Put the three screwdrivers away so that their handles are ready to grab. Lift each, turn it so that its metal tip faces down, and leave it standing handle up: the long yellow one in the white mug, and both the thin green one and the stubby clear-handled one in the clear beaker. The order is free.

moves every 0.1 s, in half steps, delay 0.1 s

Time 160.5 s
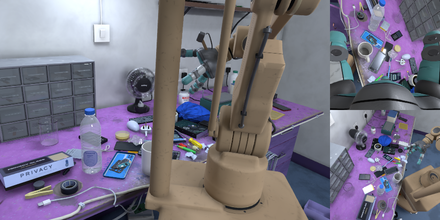C521 R520546454416555498500502600133t500420620i570540620m430540620e543486354

hold
R501504504498502498500t500504500i497498500m503498500
R504512509497504495500t500507500i494496500m506496500
R510526519496506491500t500510500i491495500m509495500
R516540528493510486500t500511499i491495499m509495499
R521556542488516479500t500511499i491495499m509495499
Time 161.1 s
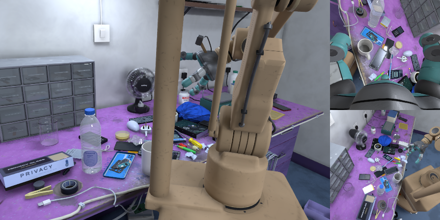C521 R521550457419559500503505600123t500428620i562536620m438536620e544484356

R525572553487520475500t500511499i491495499m509495499
R528582560488520471500t500511500i491495500m509495500
R531588564489522469500t500511500i490494500m510494500
R533590565489522467500t500512500i489494500m511494500
R531588564491520467500t500512500i490494500m510494500
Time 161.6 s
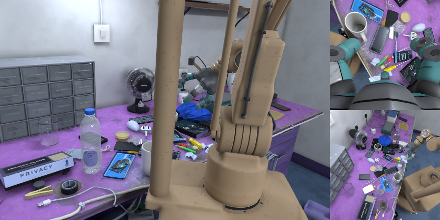C521 R528571472436577506524513596092t500444619i549528620m451528620e550477376

R531588564495520468500t500512500i490494500m510494500
R533588565497518469500t500512500i490494500m510494500
R531586562499518469500t500512500i490494500m510494500
R530584560500516471500t500512500i489494500m511494500
R525574553501514476500t500512500i489494500m511494500
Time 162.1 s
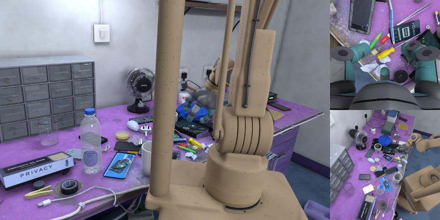C521 R537595489461592511543507590060t500462619i536521620m464521620e553476407

R523560544502510480500t500511500i489494500m511494500
R515542532504508484500t500505500i490495500m510495500
R510528521503504488500t500504500i495497500m505497500
R506514510501502494500i498499499m502499499
Rt500505498i495497497m505497497
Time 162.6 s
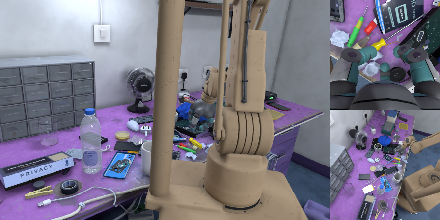C521 R541608499476596516549498587035t500473620i524514620m476514620e553481427

R500500500t500501500i498499500m502499500
Rt500502499i496498499m504498499
Rt500503498i494497497m506497497
R500504500t500499500i500500501m500500501
R498512502t500499501i502501501m498501501
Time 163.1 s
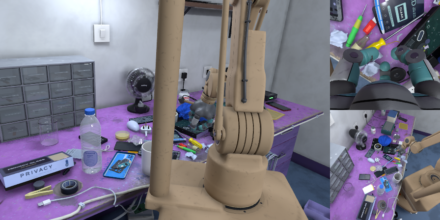C521 R541609499476596516550498587025t500477618i519511618m481511618e553481428

R493526505t500498502
R488538508
R488546510
R488546508
R490538506
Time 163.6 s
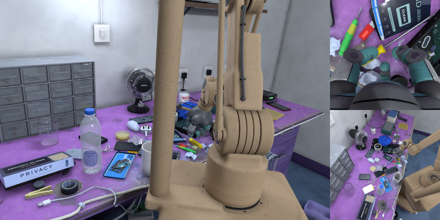C521 R539618500476596516550498587030t500475620i522513620m478513620e552485438

R493530505
R495522503
R498514502
R498506502
hold
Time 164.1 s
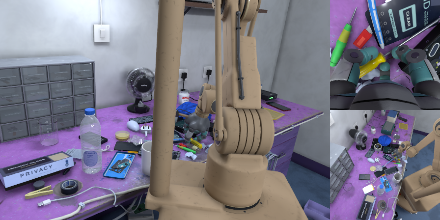C521 R537624501476596516550498587030t500475620i522513620m478513620e551491447

hold
Rt500503500i498499500m502499500
Rt500506500i496497500m504497500
hold
Rt500501500i494497503m502499501
Ri494497502m500500499
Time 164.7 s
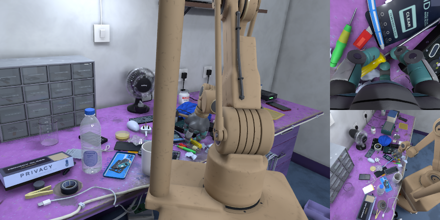C521 R537624501476596516550498587025t500478621i519511620m479512621e551491447

Ri494496501
Rt500500499i495497499
R500504500500502498500
hold
hold
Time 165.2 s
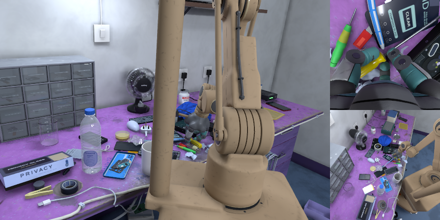C521 R537624501477596517550497586022t500477620i514508622m479512620e551491447

Ri497498499
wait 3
Rt500504498i495497497m505497497
Rt500505498i494497497m506497497
R500502500
R500498500
R500490500t500503498
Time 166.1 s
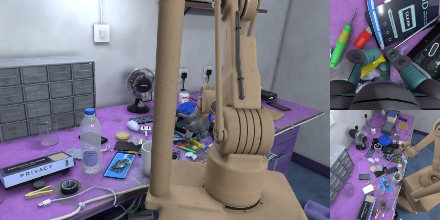C521 R537624501477596517550497586017t500479619i512507621m481511618e551491446

R500474500t500506498i496498497m505497498
R500458500m505497498
R500444498i496498497m506496497
R500438498t500505498i497498498m508495496
R500450500i496498498m509495495
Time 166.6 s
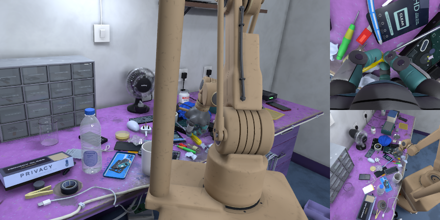C521 R537616502477596516550497586010t500482619i507504618m482510619e551485437

R500468500t500506497m510494494
R500484500i495497496m511494492
Rt500507496i495497496
Rt500507495i495497496m512493490
Rt500508495m513492490
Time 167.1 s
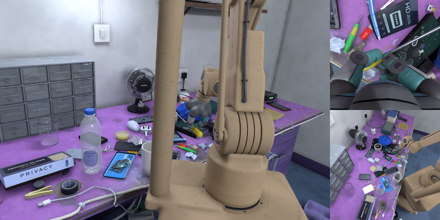C521 R537608501477596516550497586007t500483619i504502616m483510620e551481429

R498498498500500502500t500509494i495498496m514492488
R494492492497504503500
R489486485495510505500t500510494i494497496m515491487
R478474472490518510500t500510493i494497495m516490486
R468462458484526517500t500511493i494497495m517490485
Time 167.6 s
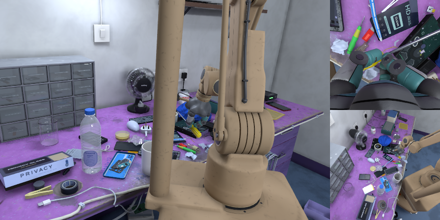C521 R536607500476596515553500585006t500483619i503502616m483510620e551481427

R455450443477536521500t499512492i492496493m518489484
R448444431470542524500i489494490m517490485
R441442423464544523500t500513491i489493489m518490484
R440442421460544522500t500513490i488493488m519489483
R436446420456542521500
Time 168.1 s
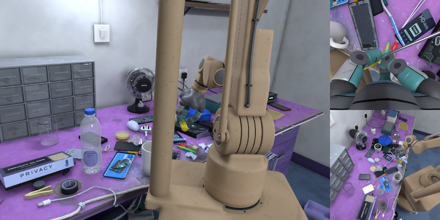C521 R524594484462592504575528559006t500483619i503502615m483510620e551476408

R436448420454538520500t500514489i488493487m520488481
R435450418451536516500
R435454416448534511500t500515489i487493487m521488480
R433458415445530508500
R433460415441526505500
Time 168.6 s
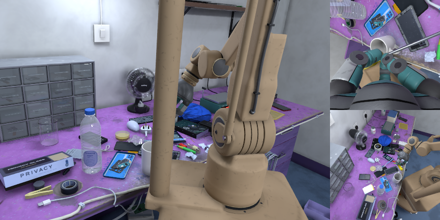C521 R507580462447583483583555512006t500483618i502501615m483510620e554475390

R435464418443522499500i490494489m521487479
R438472422446518496500i491495491
R447480435452514493500
R459486448461510493500t500516488i494497494m521487479
R471490465472506496500
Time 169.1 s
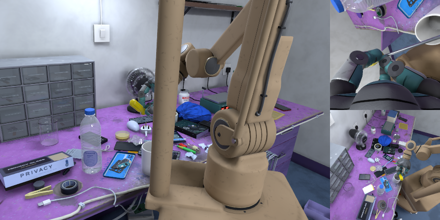C521 R491572441443570456582548469005t500483618i499499612m483510620e556475387

R482494478482502496500i495497495m521486478
R492498490
Rt499516488i496498496m521486478
Rt499516488m521486478
Rt499516488m521486478
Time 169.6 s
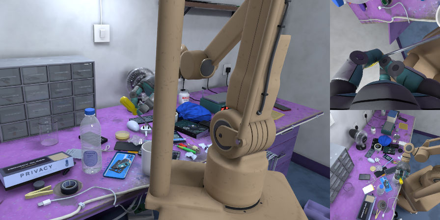C521 R486571435445565448583540461005t500483618i499499612m483510620e556475390

R500502502t499516488i497498497m521485478
R503510503498500502500t499516487m521485477
R505522505496498501500t499516487m521485477
R508540508491494502500t499516487m521485477
R511556513489492502500t499516488i498499498m521485477
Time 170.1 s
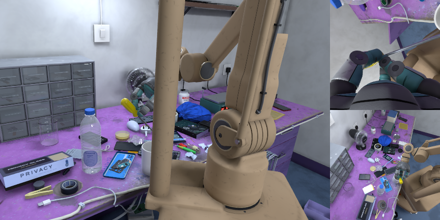C521 R487573436444564447583540461005t500483618i499499612m483510620e554475393

R513564515489490502500t499516488m521485477
R513566513489490502500t499516487m521484476
R513560513491492502500t498517487i498499499m521484477
R511552513494494501500t498517487m521484476
R510540508t498517487i499500499m521484476
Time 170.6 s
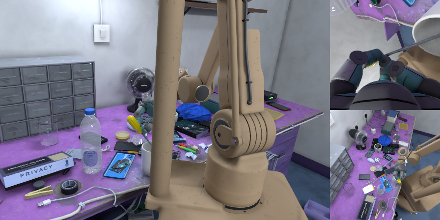C521 R490589440447557437585538463005t500483618i499499612m483510620e541480423

R507532506498498500500t498517487m521484476
R505520503t498517487m521484476
R503512503t498515489i501501501m519485480
Rt498512491i505503504m516486483
Rt498513491m516486483
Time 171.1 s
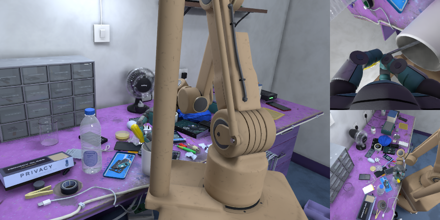C521 R492597441448556435585538464004t500483618i501500613m483510620e537485435

Rt498513491m517486483
Rt498513491m517486483
Rt499509494i501501501m513490489
Rt500503498i499500500m504497497
Rt500499500m499500500
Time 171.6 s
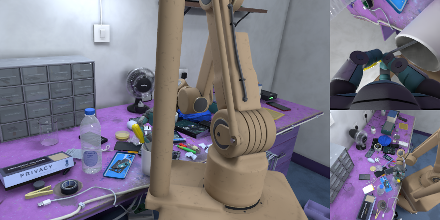C521 R492597441448556435585538464006t500483618i503502615m483510620e537485435

Ri501500500
Rt500499500m499501500
Rt500499499i502501501
Rt500495500i507504505m496502500
Rt500491501i513507508m493504500
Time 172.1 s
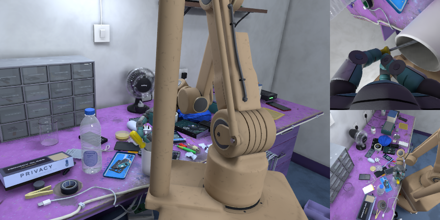C521 R492597441448556435585538464007t500482619i501501614m481511620e537485435

Ri515509503
Rt500495501i517510503m496502500
Rt500499500i514508500m499501500
Rt500501500m501499500
Rm502499500
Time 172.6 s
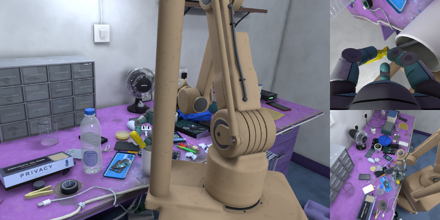C521 R492597441448556435585538464028t500473619i516509619m476514620e537485435

Ri503502501
hold
hold
R502492502502502500500
R503484505502504500500
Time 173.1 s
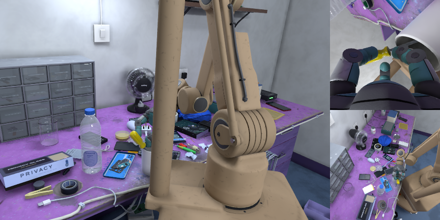C521 R492597441448556435585538464031t500474619i522513620m478513620e537485435

R507470506502506500500
R512460511504508499500t500499500i501500500
R524460520511508496500
R539470529518504494500t500498500i502501500m499501500
R554490541523496487500
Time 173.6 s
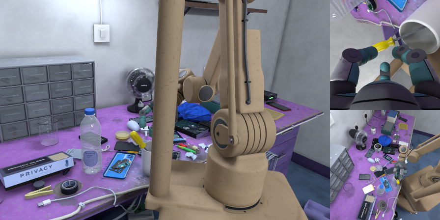C521 R496589445445561442584539462031t500474619i523513620m478513620e543480422

R568510552530490478500m498501500
R581528561533482471500t500499500
R590542565534474467500
R594548566531468462500
R593550568528464459500
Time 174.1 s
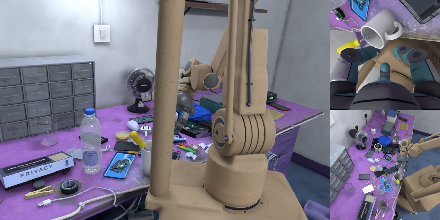C521 R516594460469584456595527484035t500472619i524514620m476514620e548477415

R593550568524462458500
R590548565517462459500
R579542557512464464500
R563534547509470469500
R544522532505478477500
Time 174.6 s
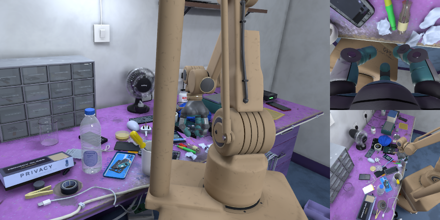C521 R539607477512594468598494518035t500472619i524514620m476514620e546481428

R526514520502486484500
R512508509
hold
hold
hold
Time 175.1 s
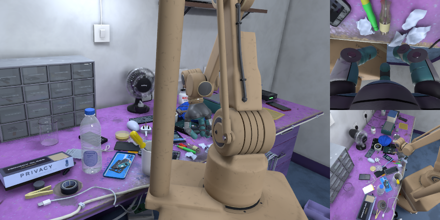C521 R544609480523593470595485526035t500472619i524514620m476514620e544484434

R503512497
R508528492500498498500
R513544487
R514552485
R512548484
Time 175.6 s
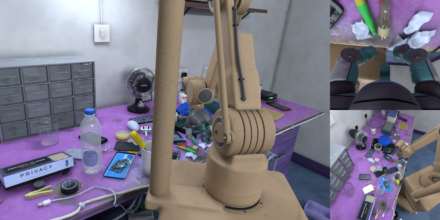C521 R546616478524593471595484527035t500472619i524514620m476514620e544487439

R509540488
R506528491
R503516497
R497508503503502503500
R492502508508504508500
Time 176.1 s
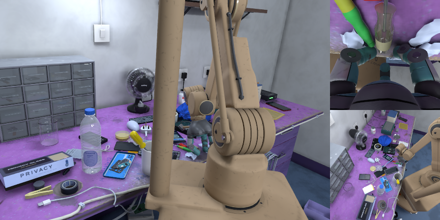C521 R547625476524593471595484527035t500472619i524514620m476514620e543492448

R487500511513506513500
R487502513515506514500
R489502514514506511500
R492500510510504508500
R495500505507502506500
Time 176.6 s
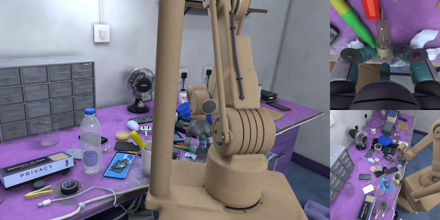C521 R544625480513597481597491521035t500472619i524514620m476514620e544491446

hold
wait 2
Rt500503500i497498500m503498500
Rt500507500i494496500m506496500
Rt500510500i491495503m509495503
Rt500507500i494496502m508496502
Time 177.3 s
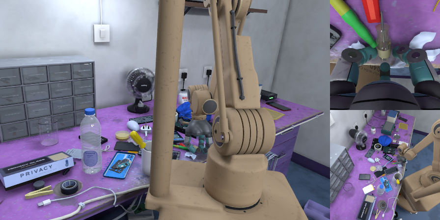C521 R544625480511598483598492520031t500474620i522513620m477513620e545490445

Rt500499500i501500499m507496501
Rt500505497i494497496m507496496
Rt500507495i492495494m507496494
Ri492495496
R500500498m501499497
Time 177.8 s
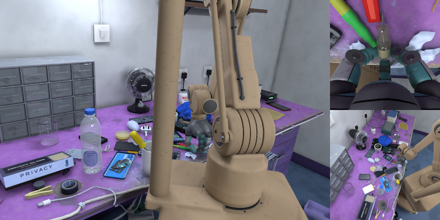C521 R544625480511598483598492520019t500476621i519511622m487507620e545490445

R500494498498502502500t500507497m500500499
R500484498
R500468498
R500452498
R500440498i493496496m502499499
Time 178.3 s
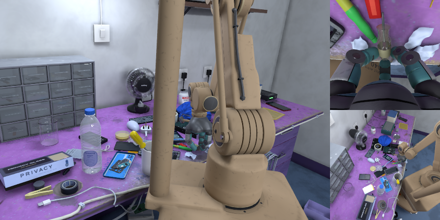C521 R544621480511598482598493519016t500479619i517510621m488507618e545488441

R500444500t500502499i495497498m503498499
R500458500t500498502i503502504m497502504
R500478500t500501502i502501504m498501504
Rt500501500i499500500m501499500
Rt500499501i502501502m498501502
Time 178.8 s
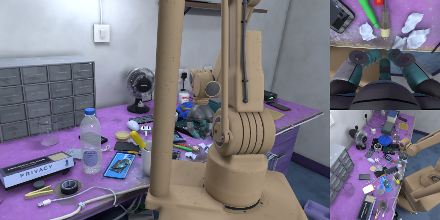C521 R544609480511598482598493519012t500482619i514508621m486508621e548481428

Ri501500501m499500501
R500502500t500494501i507504499m493504499
R500506500t500492501i509505498m491505498
R500510498t500491500i512507499m488507499
R500516498498500500500i510506499m490506499
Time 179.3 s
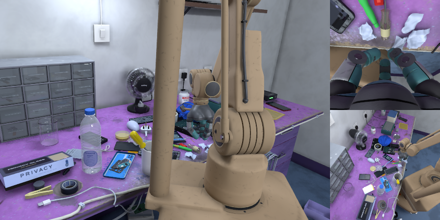C521 R544610480511598482598493519017t500478620i515509621m485509621e547481429

R502520498i506503500m494503500
R502520498498498498500i502501499m498501499
R500520498
R500520498
R500520498498500500500
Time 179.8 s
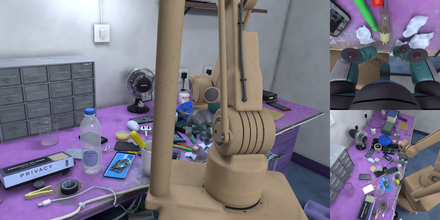C521 R544615479512597481598492520035t500472620i524514620m476514620e546484435

R500520498
R500524500
R500526500
R500526500
R498522502
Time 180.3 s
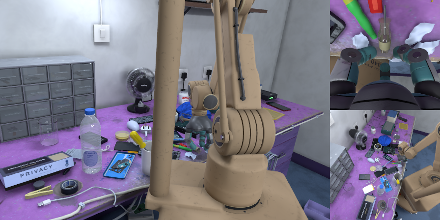C521 R544621479512597480598492520035t500472620i524514619m476514619e545488442

R497516503
R497508503
R500504502
hold
R500500500i501501501
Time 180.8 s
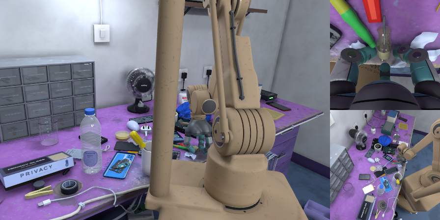C521 R544625480512597480598492520035t500472620i524514619m476514619e544491446

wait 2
Rt500504500i498499500m503498500
Rt500508500i494497500m506496500
Rt500511500i491495503m509495503
Rt500504499i491495502m509495501
Rt500505495i493496494m507496493
Rt500510491i489494487m511494487
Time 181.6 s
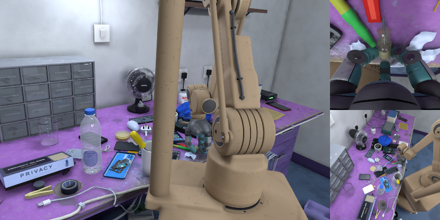C521 R544624480512597481598492520024t500476622i519511622m481511623e544490445

R500506498498500500500t500511491i489494486
Rt500510493m505497493
Ri489493491m503498497
Rt500509495m502498498
hold
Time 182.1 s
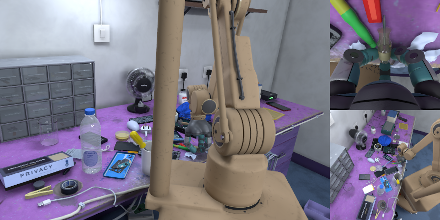C521 R544625480512597480598492520020t500477618i519511618m486508615e544491446

R500496500
R500492500
R500480498i489492491m502498499
R500464500
R500448500t500510494i489492491m501498499
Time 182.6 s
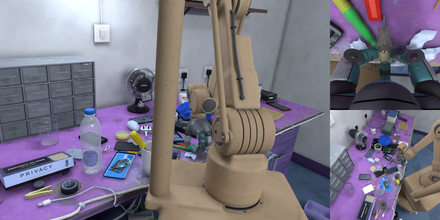C521 R544623480513597480598492520021t500477618i519511618m485508616e545489444

R500438500i489492491m501498499
R500446498i489492491m501498499
R500462498i489492490m501498499
R500480500i489491490m500498499
R500492500i489491491m500499500
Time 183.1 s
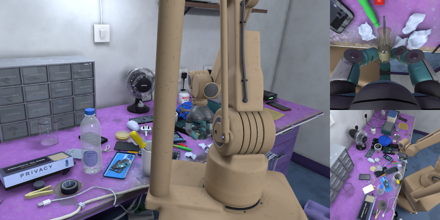C521 R544610480512597480598492520021t500477618i519511618m485508616e547482429

Ri489491491m500498500
Ri489491491m500498500
Rt500511494i489491491m501498500
R494498501502494502500i489491491m501498499
R485496501501486506500i489491491m501498499
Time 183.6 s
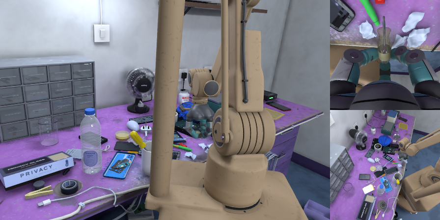C521 R544609480513597480598492520021t500477618i519511618m485509616e547481428

R471494500502472511500t500511493i489491490m501498499
R456492502504458517500i489491490m500498499
R438490502506442526500t500510494i490491492m499499500
R424486501508428530500t500511493i489491490m500498499
R415486503511420533500i489490490m501498499
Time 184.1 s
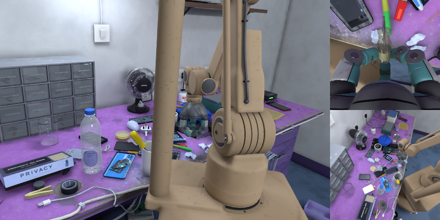C521 R534608480505599485587503549021t500477618i519511617m485509616e546480424

R411484505515418534500i489490490m501498499
R409484504517416535500i489490490m501498499
R405484503519416535500i489490490m501498499
R401484504520418537500i489490490m501498499
R399482504524418538500i489490490m501498499
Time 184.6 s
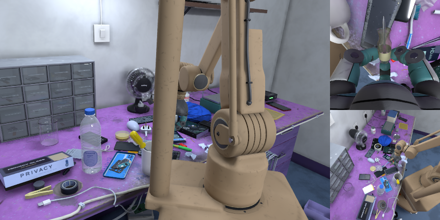C521 R510604481483598494527511596021t500477618i519511617m485509616e544479419

R399482504527422537500i489490489m501498499
R396482505529424537500i489490489m501498499
R396484505532426538500t500512492i489490489m501498499
R396484505536426539500i489490490m500498499
R394482505538430539500i490490491m501498499
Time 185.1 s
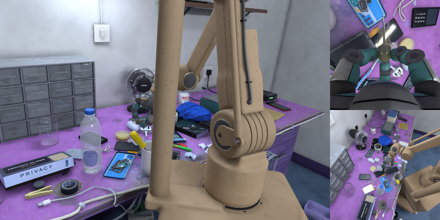C521 R483599482456589495457484589020t500477618i519511616m485509616e539480422

R390480506542434540500i490490491m500498499
R384480507548436540500i490490491m500498499
R380480506552440541500i490490491m500498499
R376480505556446543500i490490491m500498500
R376480505558450544500i490490491m500498500
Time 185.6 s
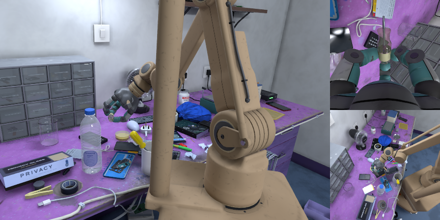C521 R453594483431572493431437536020t500477618i519511616m485509616e530484429

R374480504560456542500i490490491m500498500
R372480506563462541500i490490491m501498499
R374480506563468539500i490490491m501498499
R376480505563476537500i490490491m501498499
R376480505564482535500i490490491m500498499
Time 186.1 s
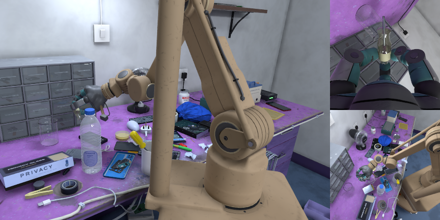C521 R419589484411546494458415470020t500477618i519511616m485509616e515493436

R378480505565488531500i490490491m500498499
R392482504558494525500i490490491m500498500
R411486503547498521500i490490491m500498500
R436488502534500514500i490490491m500498500
R460494503521502509500i490490491m501498499
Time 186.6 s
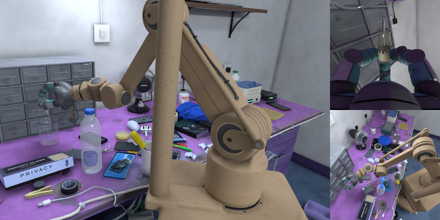C521 R390584485403523502483436425021t500477618i519511616m485509616e501504437

R479496501511502505500i490490491m501498499
Rt500509494i493492494m499499500
Rt500508495i494493495m498500500
Ri494493496m498500501
Rt500509495i494493496m499499501
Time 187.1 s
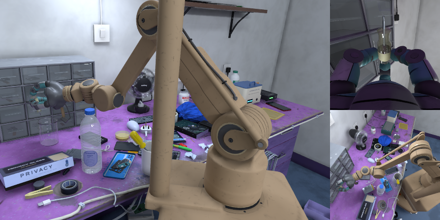C521 R384584485402519505485443419021t500477618i519511616m484509616e498506437

R504504501t500506497i497496499m501499499
R510514502t500505498i498497499m501500499
R521528507i497496498
R530542511i497496497
R532548511i496496497
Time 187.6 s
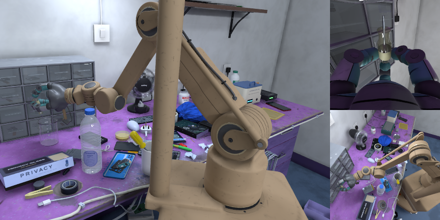C521 R386587486402519505485443419022t500477619i520512618m484509616e497507438

R531546509t500505497i495495496m501499499
R527536508t500506496i494494495m502499498
R521528507500500500500t500507496i493494495m503498498
R513520505t500506496i494494495m501500499
R509514504t500507496i493493495m502499499
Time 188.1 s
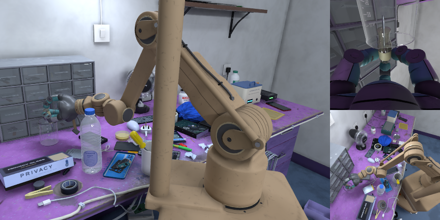C521 R394598488402518505485443419021t500477618i520512618m485509615e496513444

Ri493493495
Ri493493495
Ri493493495
Ri493493495
Rt500506497i493494495
Rt500503499i497497498m501500500
Rt500499500i500500499m499500500
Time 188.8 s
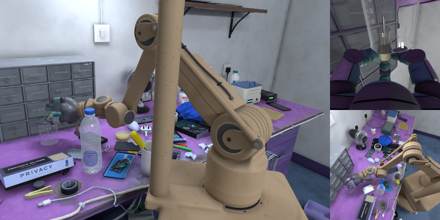C521 R395600489402519505485443419021t500477618i520512618m485509615e496514445

Ri501500500
Rm499501500
Rt500499499i501500500
Rt500498500i502501500m498501501
Rm498501500
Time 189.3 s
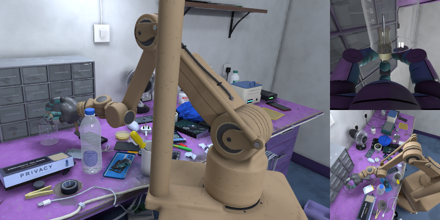C521 R395600489402519505485443419024t500475618i522512618m484509616e496514445

Rm497501500
Rt500498501i501501501m495503502
Rt500498501i502501501m494504503
Rt500498501m494504503
hold
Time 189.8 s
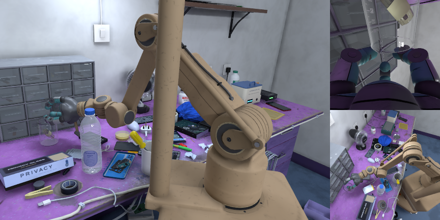C521 R395600489402519505485443419031t500473619i523514619m480511617e496514445

Rt500499500
R504496499t500499500m498501501
R509488498
R519476498
R531464497
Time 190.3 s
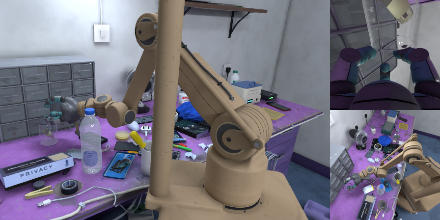C521 R396599489402519505485443419036t500471619i524514619m476514619e496513444

R540458497
R544456498
R537464498
R527476498
R515488499
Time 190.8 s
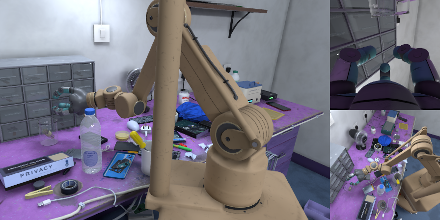C521 R405589488402519505485443419036t500471619i524514619m475514619e504504441

R506496499
hold
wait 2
Rt500496502i504502502m496502502
Rt500482506i516510506m484509506
Rt500466505i532518505m468518505
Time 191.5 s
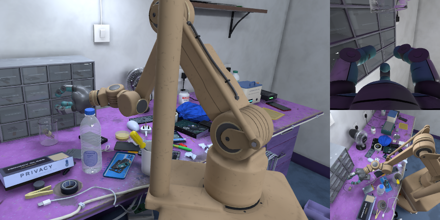C521 R407587488402519505485443419040t500469620i526515620m474515620e506502441

Rt500458500i537522500m463521500
Rt500464495i533519495m467519495
Rt500477494
hold
hold
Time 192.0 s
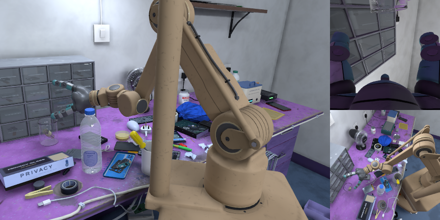C521 R407587488402519505485443419133t500422621i566538621m434538621e506502441

R510500500494500499500t500499499i501501499m499501499
R525504499487500495500t500504500i497498500m503498500
R546508498474500488500t500507500i493496500m506496500
R564510496461500483500t500510500i491495500m508495500
R585514497448504476500t500511499i491495499m509495499
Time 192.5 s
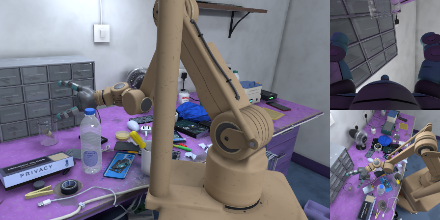C521 R414589488403525502481433428128t500425620i564537620m436537620e508501441

R599518498440510468500t500511499i491495499m508495499
R608520496435516463500t500511499i491495499m509495499
R610520496433524460500t500511500i490494500m509495500
R608520496435530459500t500511500i490494500m510494500
R603518497440536458500t500512500i489494500m510494500
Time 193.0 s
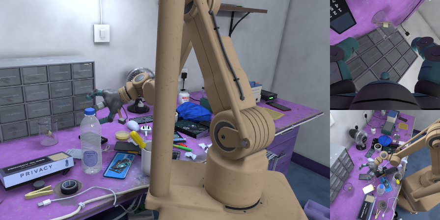C521 R441594487415552494450416479097t500441619i551529619m448530620e522492439

R601518496442542456500t500512499i489494499m510494500
R601518496445546455500t500512496i490494496m510494497
R599518496449552456500t500512494i490494494m510494495
R595518497452556456500t500511492i490494492m510494492
R593518496457560455500t500511493i490494493m510494492
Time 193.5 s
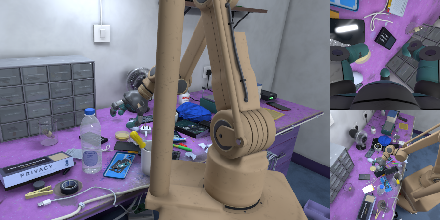C521 R468599486438578492427446543063t500459615i536521615m463522617e533485432

R591518498461564456500t500511495i490494495m510494494
R587516497467566458500t500512498i490494498m510494497
R587516497470568458500t500511500i491495499m510494499
R587516497474572459500t500505500i495497499m505497499
R585516497476574460500t500504499i495497499m505497499
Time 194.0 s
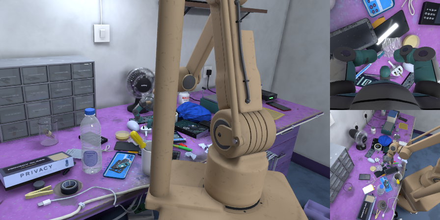C521 R492604486466594493457492590033t500475610i523513610m476514610e538482427

R585516497481576459500i498499499m502499499
R582516498483576459500t500504498i496497497m505497497
R580516498486578460500t500501500i499499500m502499500
R578516499488580460500t500501500i498499499m502499499
R577514497492578461500t500499501i500500501m500500501
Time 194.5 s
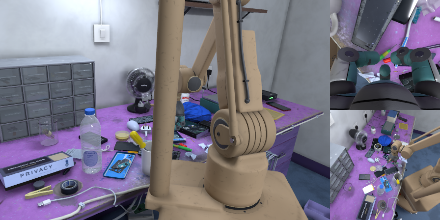C521 R514608485496599491527510596024t500478609i519511608m480511609e540482427

R572514498496574462500i500500501
R562512500499564467500m500500501
R548510498500552471500
R533506499500536480500
R520502500501522488500
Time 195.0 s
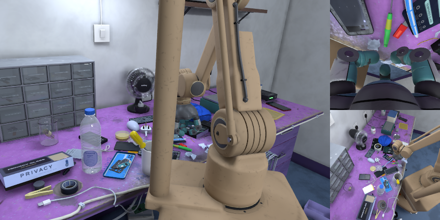C521 R530612485517597484577497564024t500478609i520511610m480511610e540484433

R510500500499512494500
hold
R500500500
hold
R500502500
R502508498
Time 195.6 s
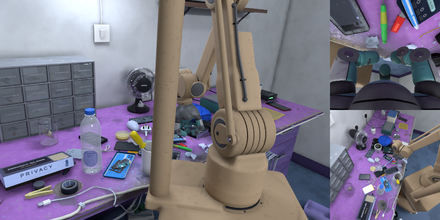C521 R532612485520596483582494557024t500478609i520511610m480511610e540484434

R503518497
R506532493502498500500
R508544492
R510546492
R510542494500500502500
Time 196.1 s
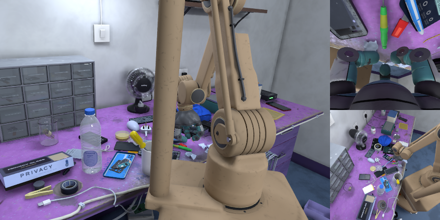C521 R533619484520597484581493558024t500478609i519511610m480511610e539488440

R508534494
R505526495
R503518497
R502510498
hold
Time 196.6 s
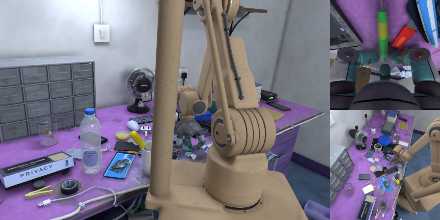C521 R535627482519597484581494558024t500478609i519511609m480511610e537493448

R500502500
R500502500t500503500i497498502m504498502
Rt500505500i495497503m506497502
hold
Rt500505500i495497501m506497500
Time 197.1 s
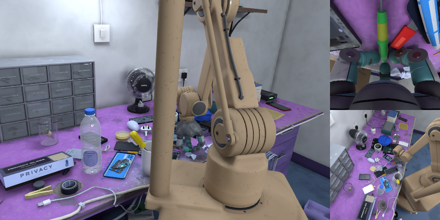C521 R535628482519597484581494558018t500481610i517510611m483510612e537493448

Rt500505500i496498499m505497499
Rt500500499i500500501
Rt500499499m504498498
Rt500502499i498499499m501499499
Rt500505498i496498497m503498497
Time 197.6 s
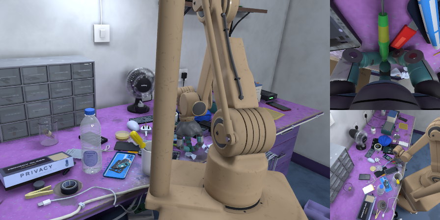C521 R535628482519597484581494558011t500482609i514508612m488507612e537493448

hold
hold
Rt500502498
hold
hold
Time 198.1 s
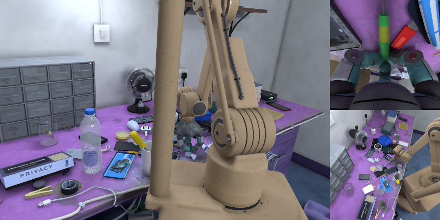C521 R535628482519597484581494558009t500485609i514508612m488507611e537493448

R500496498
R500490498
R498474498i496497497
R498460498
R498446498t500504498i494496495m503498497
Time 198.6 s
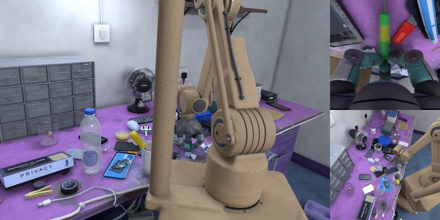C521 R535624482519597484581494558008t500485609i513508612m489506610e538491446

R500438498i494496494
R500448498i493496493m504498496
R500466498t500505497i493495493m505497496
R500484500t500505496i492495492
R500494500i492495492
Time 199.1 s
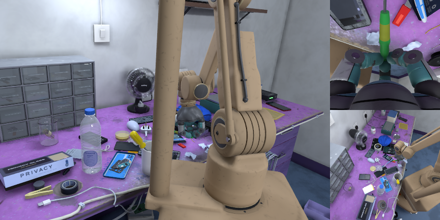C521 R535612482519597484581494558007t500485610i513508612m489506610e542484432

hold
Rt500504497i493495493m502499498
R500500500500498500500t500503498i494496494m500501500
R492498500501492504500i494496494m499501501
R481494502500482508500i494495494
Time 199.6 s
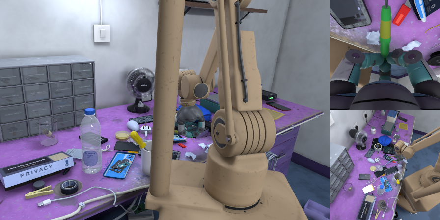C521 R535612482519597484580494559005t500486609i513507612m491505609e542483432

R465490500500468516500t500502499i496497496m500500499
R448488503501454525500i496497496
R432484503501436531500t500502498i496497495
R419480504504424536500i495496494
R411478505510418539500t500503498i494496494m502499499
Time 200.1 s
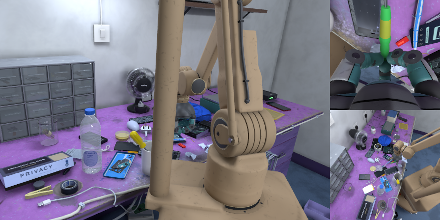C521 R521609482505599489549507587006t500486609i513507612m491505608e541481427

R407476504512418540500t500503497i493495493m503499498
R403476505515418542500t500504497i493495492m503498497
R400476506517418543500i492494491m504498496
R398476506521420544500
R396474505525424545500
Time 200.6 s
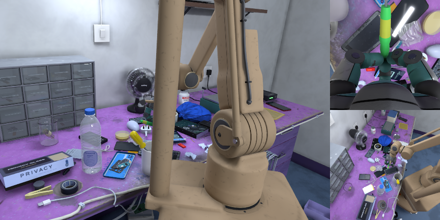C521 R496602483475596494474500597005t500486609i513507612m491505609e540480422

R394474507529426545500
R394474507531428546500
R392474506535432547500
R390474506540436548500
R386472507546440549500
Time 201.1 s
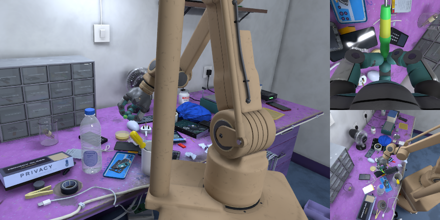C521 R467596485443581491430456556005t500486609i513507612m491505609e536482426

R384472507549446548500
R379472508553452549500
R375472507556458550500
R375470507559464548500
R375470507559470546500
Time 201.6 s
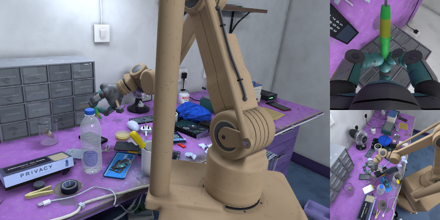C521 R435588486417555491446416494005t500486609i513507612m491505609e525488433

R375470507560478544500
R375472507560486542500
R378472505559492538500
R382472506558498534500
R399476504550504526500
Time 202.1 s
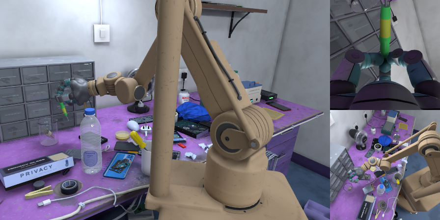C521 R402580488403524498482421442005t500486609i513507612m491505609e510498438

R418480502539508519500
R442486501528506514500
R465492502517504508500
R483496502509504504500
hold
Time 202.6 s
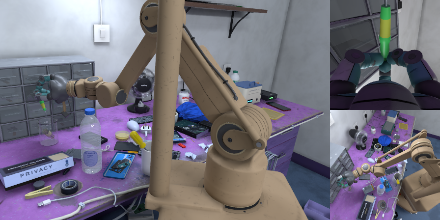C521 R386577489401511507488438423005t500486609i513507612m491505609e500504437

hold
hold
R504508501
R505518503498498500500
R509534506
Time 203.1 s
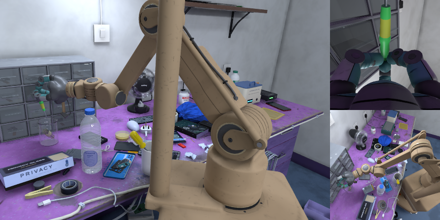C521 R386578489401510507488438422005t500486609i513507612m491505609e499505437

R513546507
R515556507498500498500t501504497i492494491m505498495
R515558507
R513552507498500498500
R511544507
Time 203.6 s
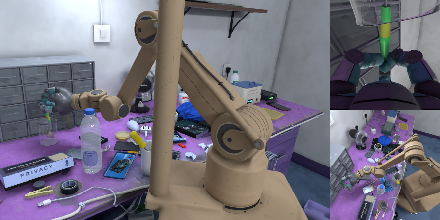C521 R389591491401511507488437423005t500486609i513507612m491505608e496512443

R509534504
R507526504
R505516503
R504510501
hold
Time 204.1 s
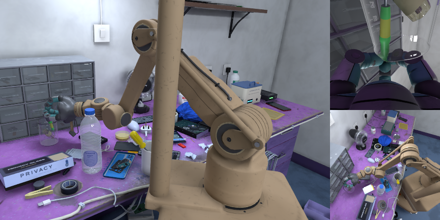C521 R391599492401511507488437423005t500486609i513507612m491505608e494518446

hold
hold
Rt501503498i492494491m505498495
Ri494496493m504499496
Rt500501499i498499498m501500499
Rt500499500i501500500m499501501
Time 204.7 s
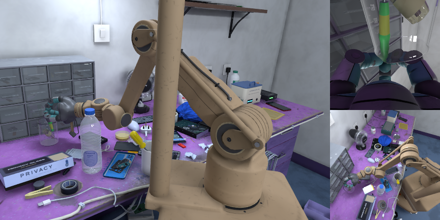C521 R391599492401511507488437423004t500486609i513507611m493504607e494519446

Rm498501502
Rt500499500i501501501m498501502
Rt500498500m498501502
Rt500496500i504502498m497502502
Rt500494500i506503497m491505500
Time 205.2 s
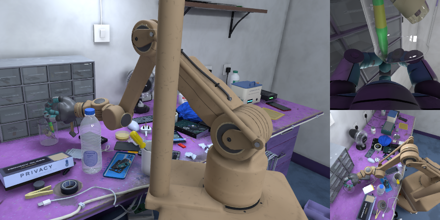C521 R391599492401511507488437423007t500484609i514508612m491505609e494519446

Ri505503498m491505500
Ri503502499
hold
hold
hold
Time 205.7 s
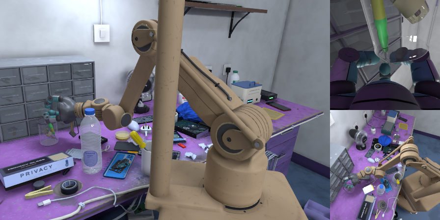C521 R391599492401511507488437423021t500479609i518511609m483510609e494519446

R506492499
R515482499t500498500i502501500m498501500
R527464498m497501500
R538446496m498501500
R550430495t500496500i504502500m496502500
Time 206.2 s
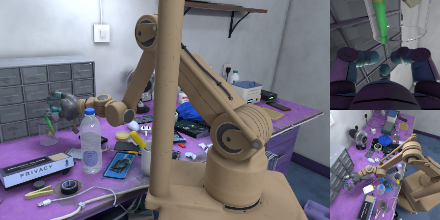C521 R395594492401512507488437423025t500477609i520511609m480511609e496515445

R557420494t500498500i502501500m498501500
R556422496t500495500i504502500m496503500
R550430497t500498500i502501500m498501500
R538448496t500496500i504502500m496502500
R523466497t500493500i506504500m494504500
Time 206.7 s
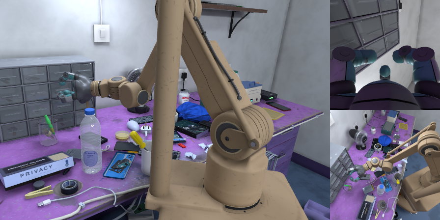C521 R409575491401512507487437423033t500473609i523513609m477513609e510498438

R510484500t500490503i509505503m491505503
Rt500489505i510506505m490506505
hold
Ri505503503m495503503
hold
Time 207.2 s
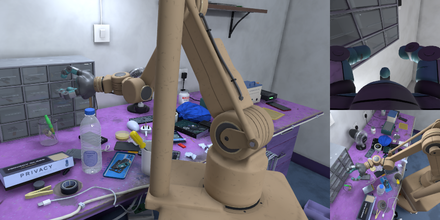C521 R411572491401512507488437423057t500461614i533519613m467519613e513495436

hold
hold
hold
hold
hold
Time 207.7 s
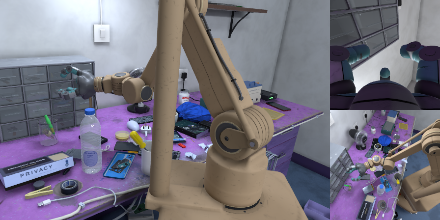C521 R411572491401511507488437423060t500460614i535520614m465520614e513495436

hold
hold
hold
hold
hold
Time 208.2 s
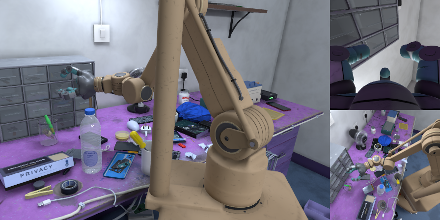C521 R411572491401511507488437423060t500460614i535520614m465520614e513495436

done
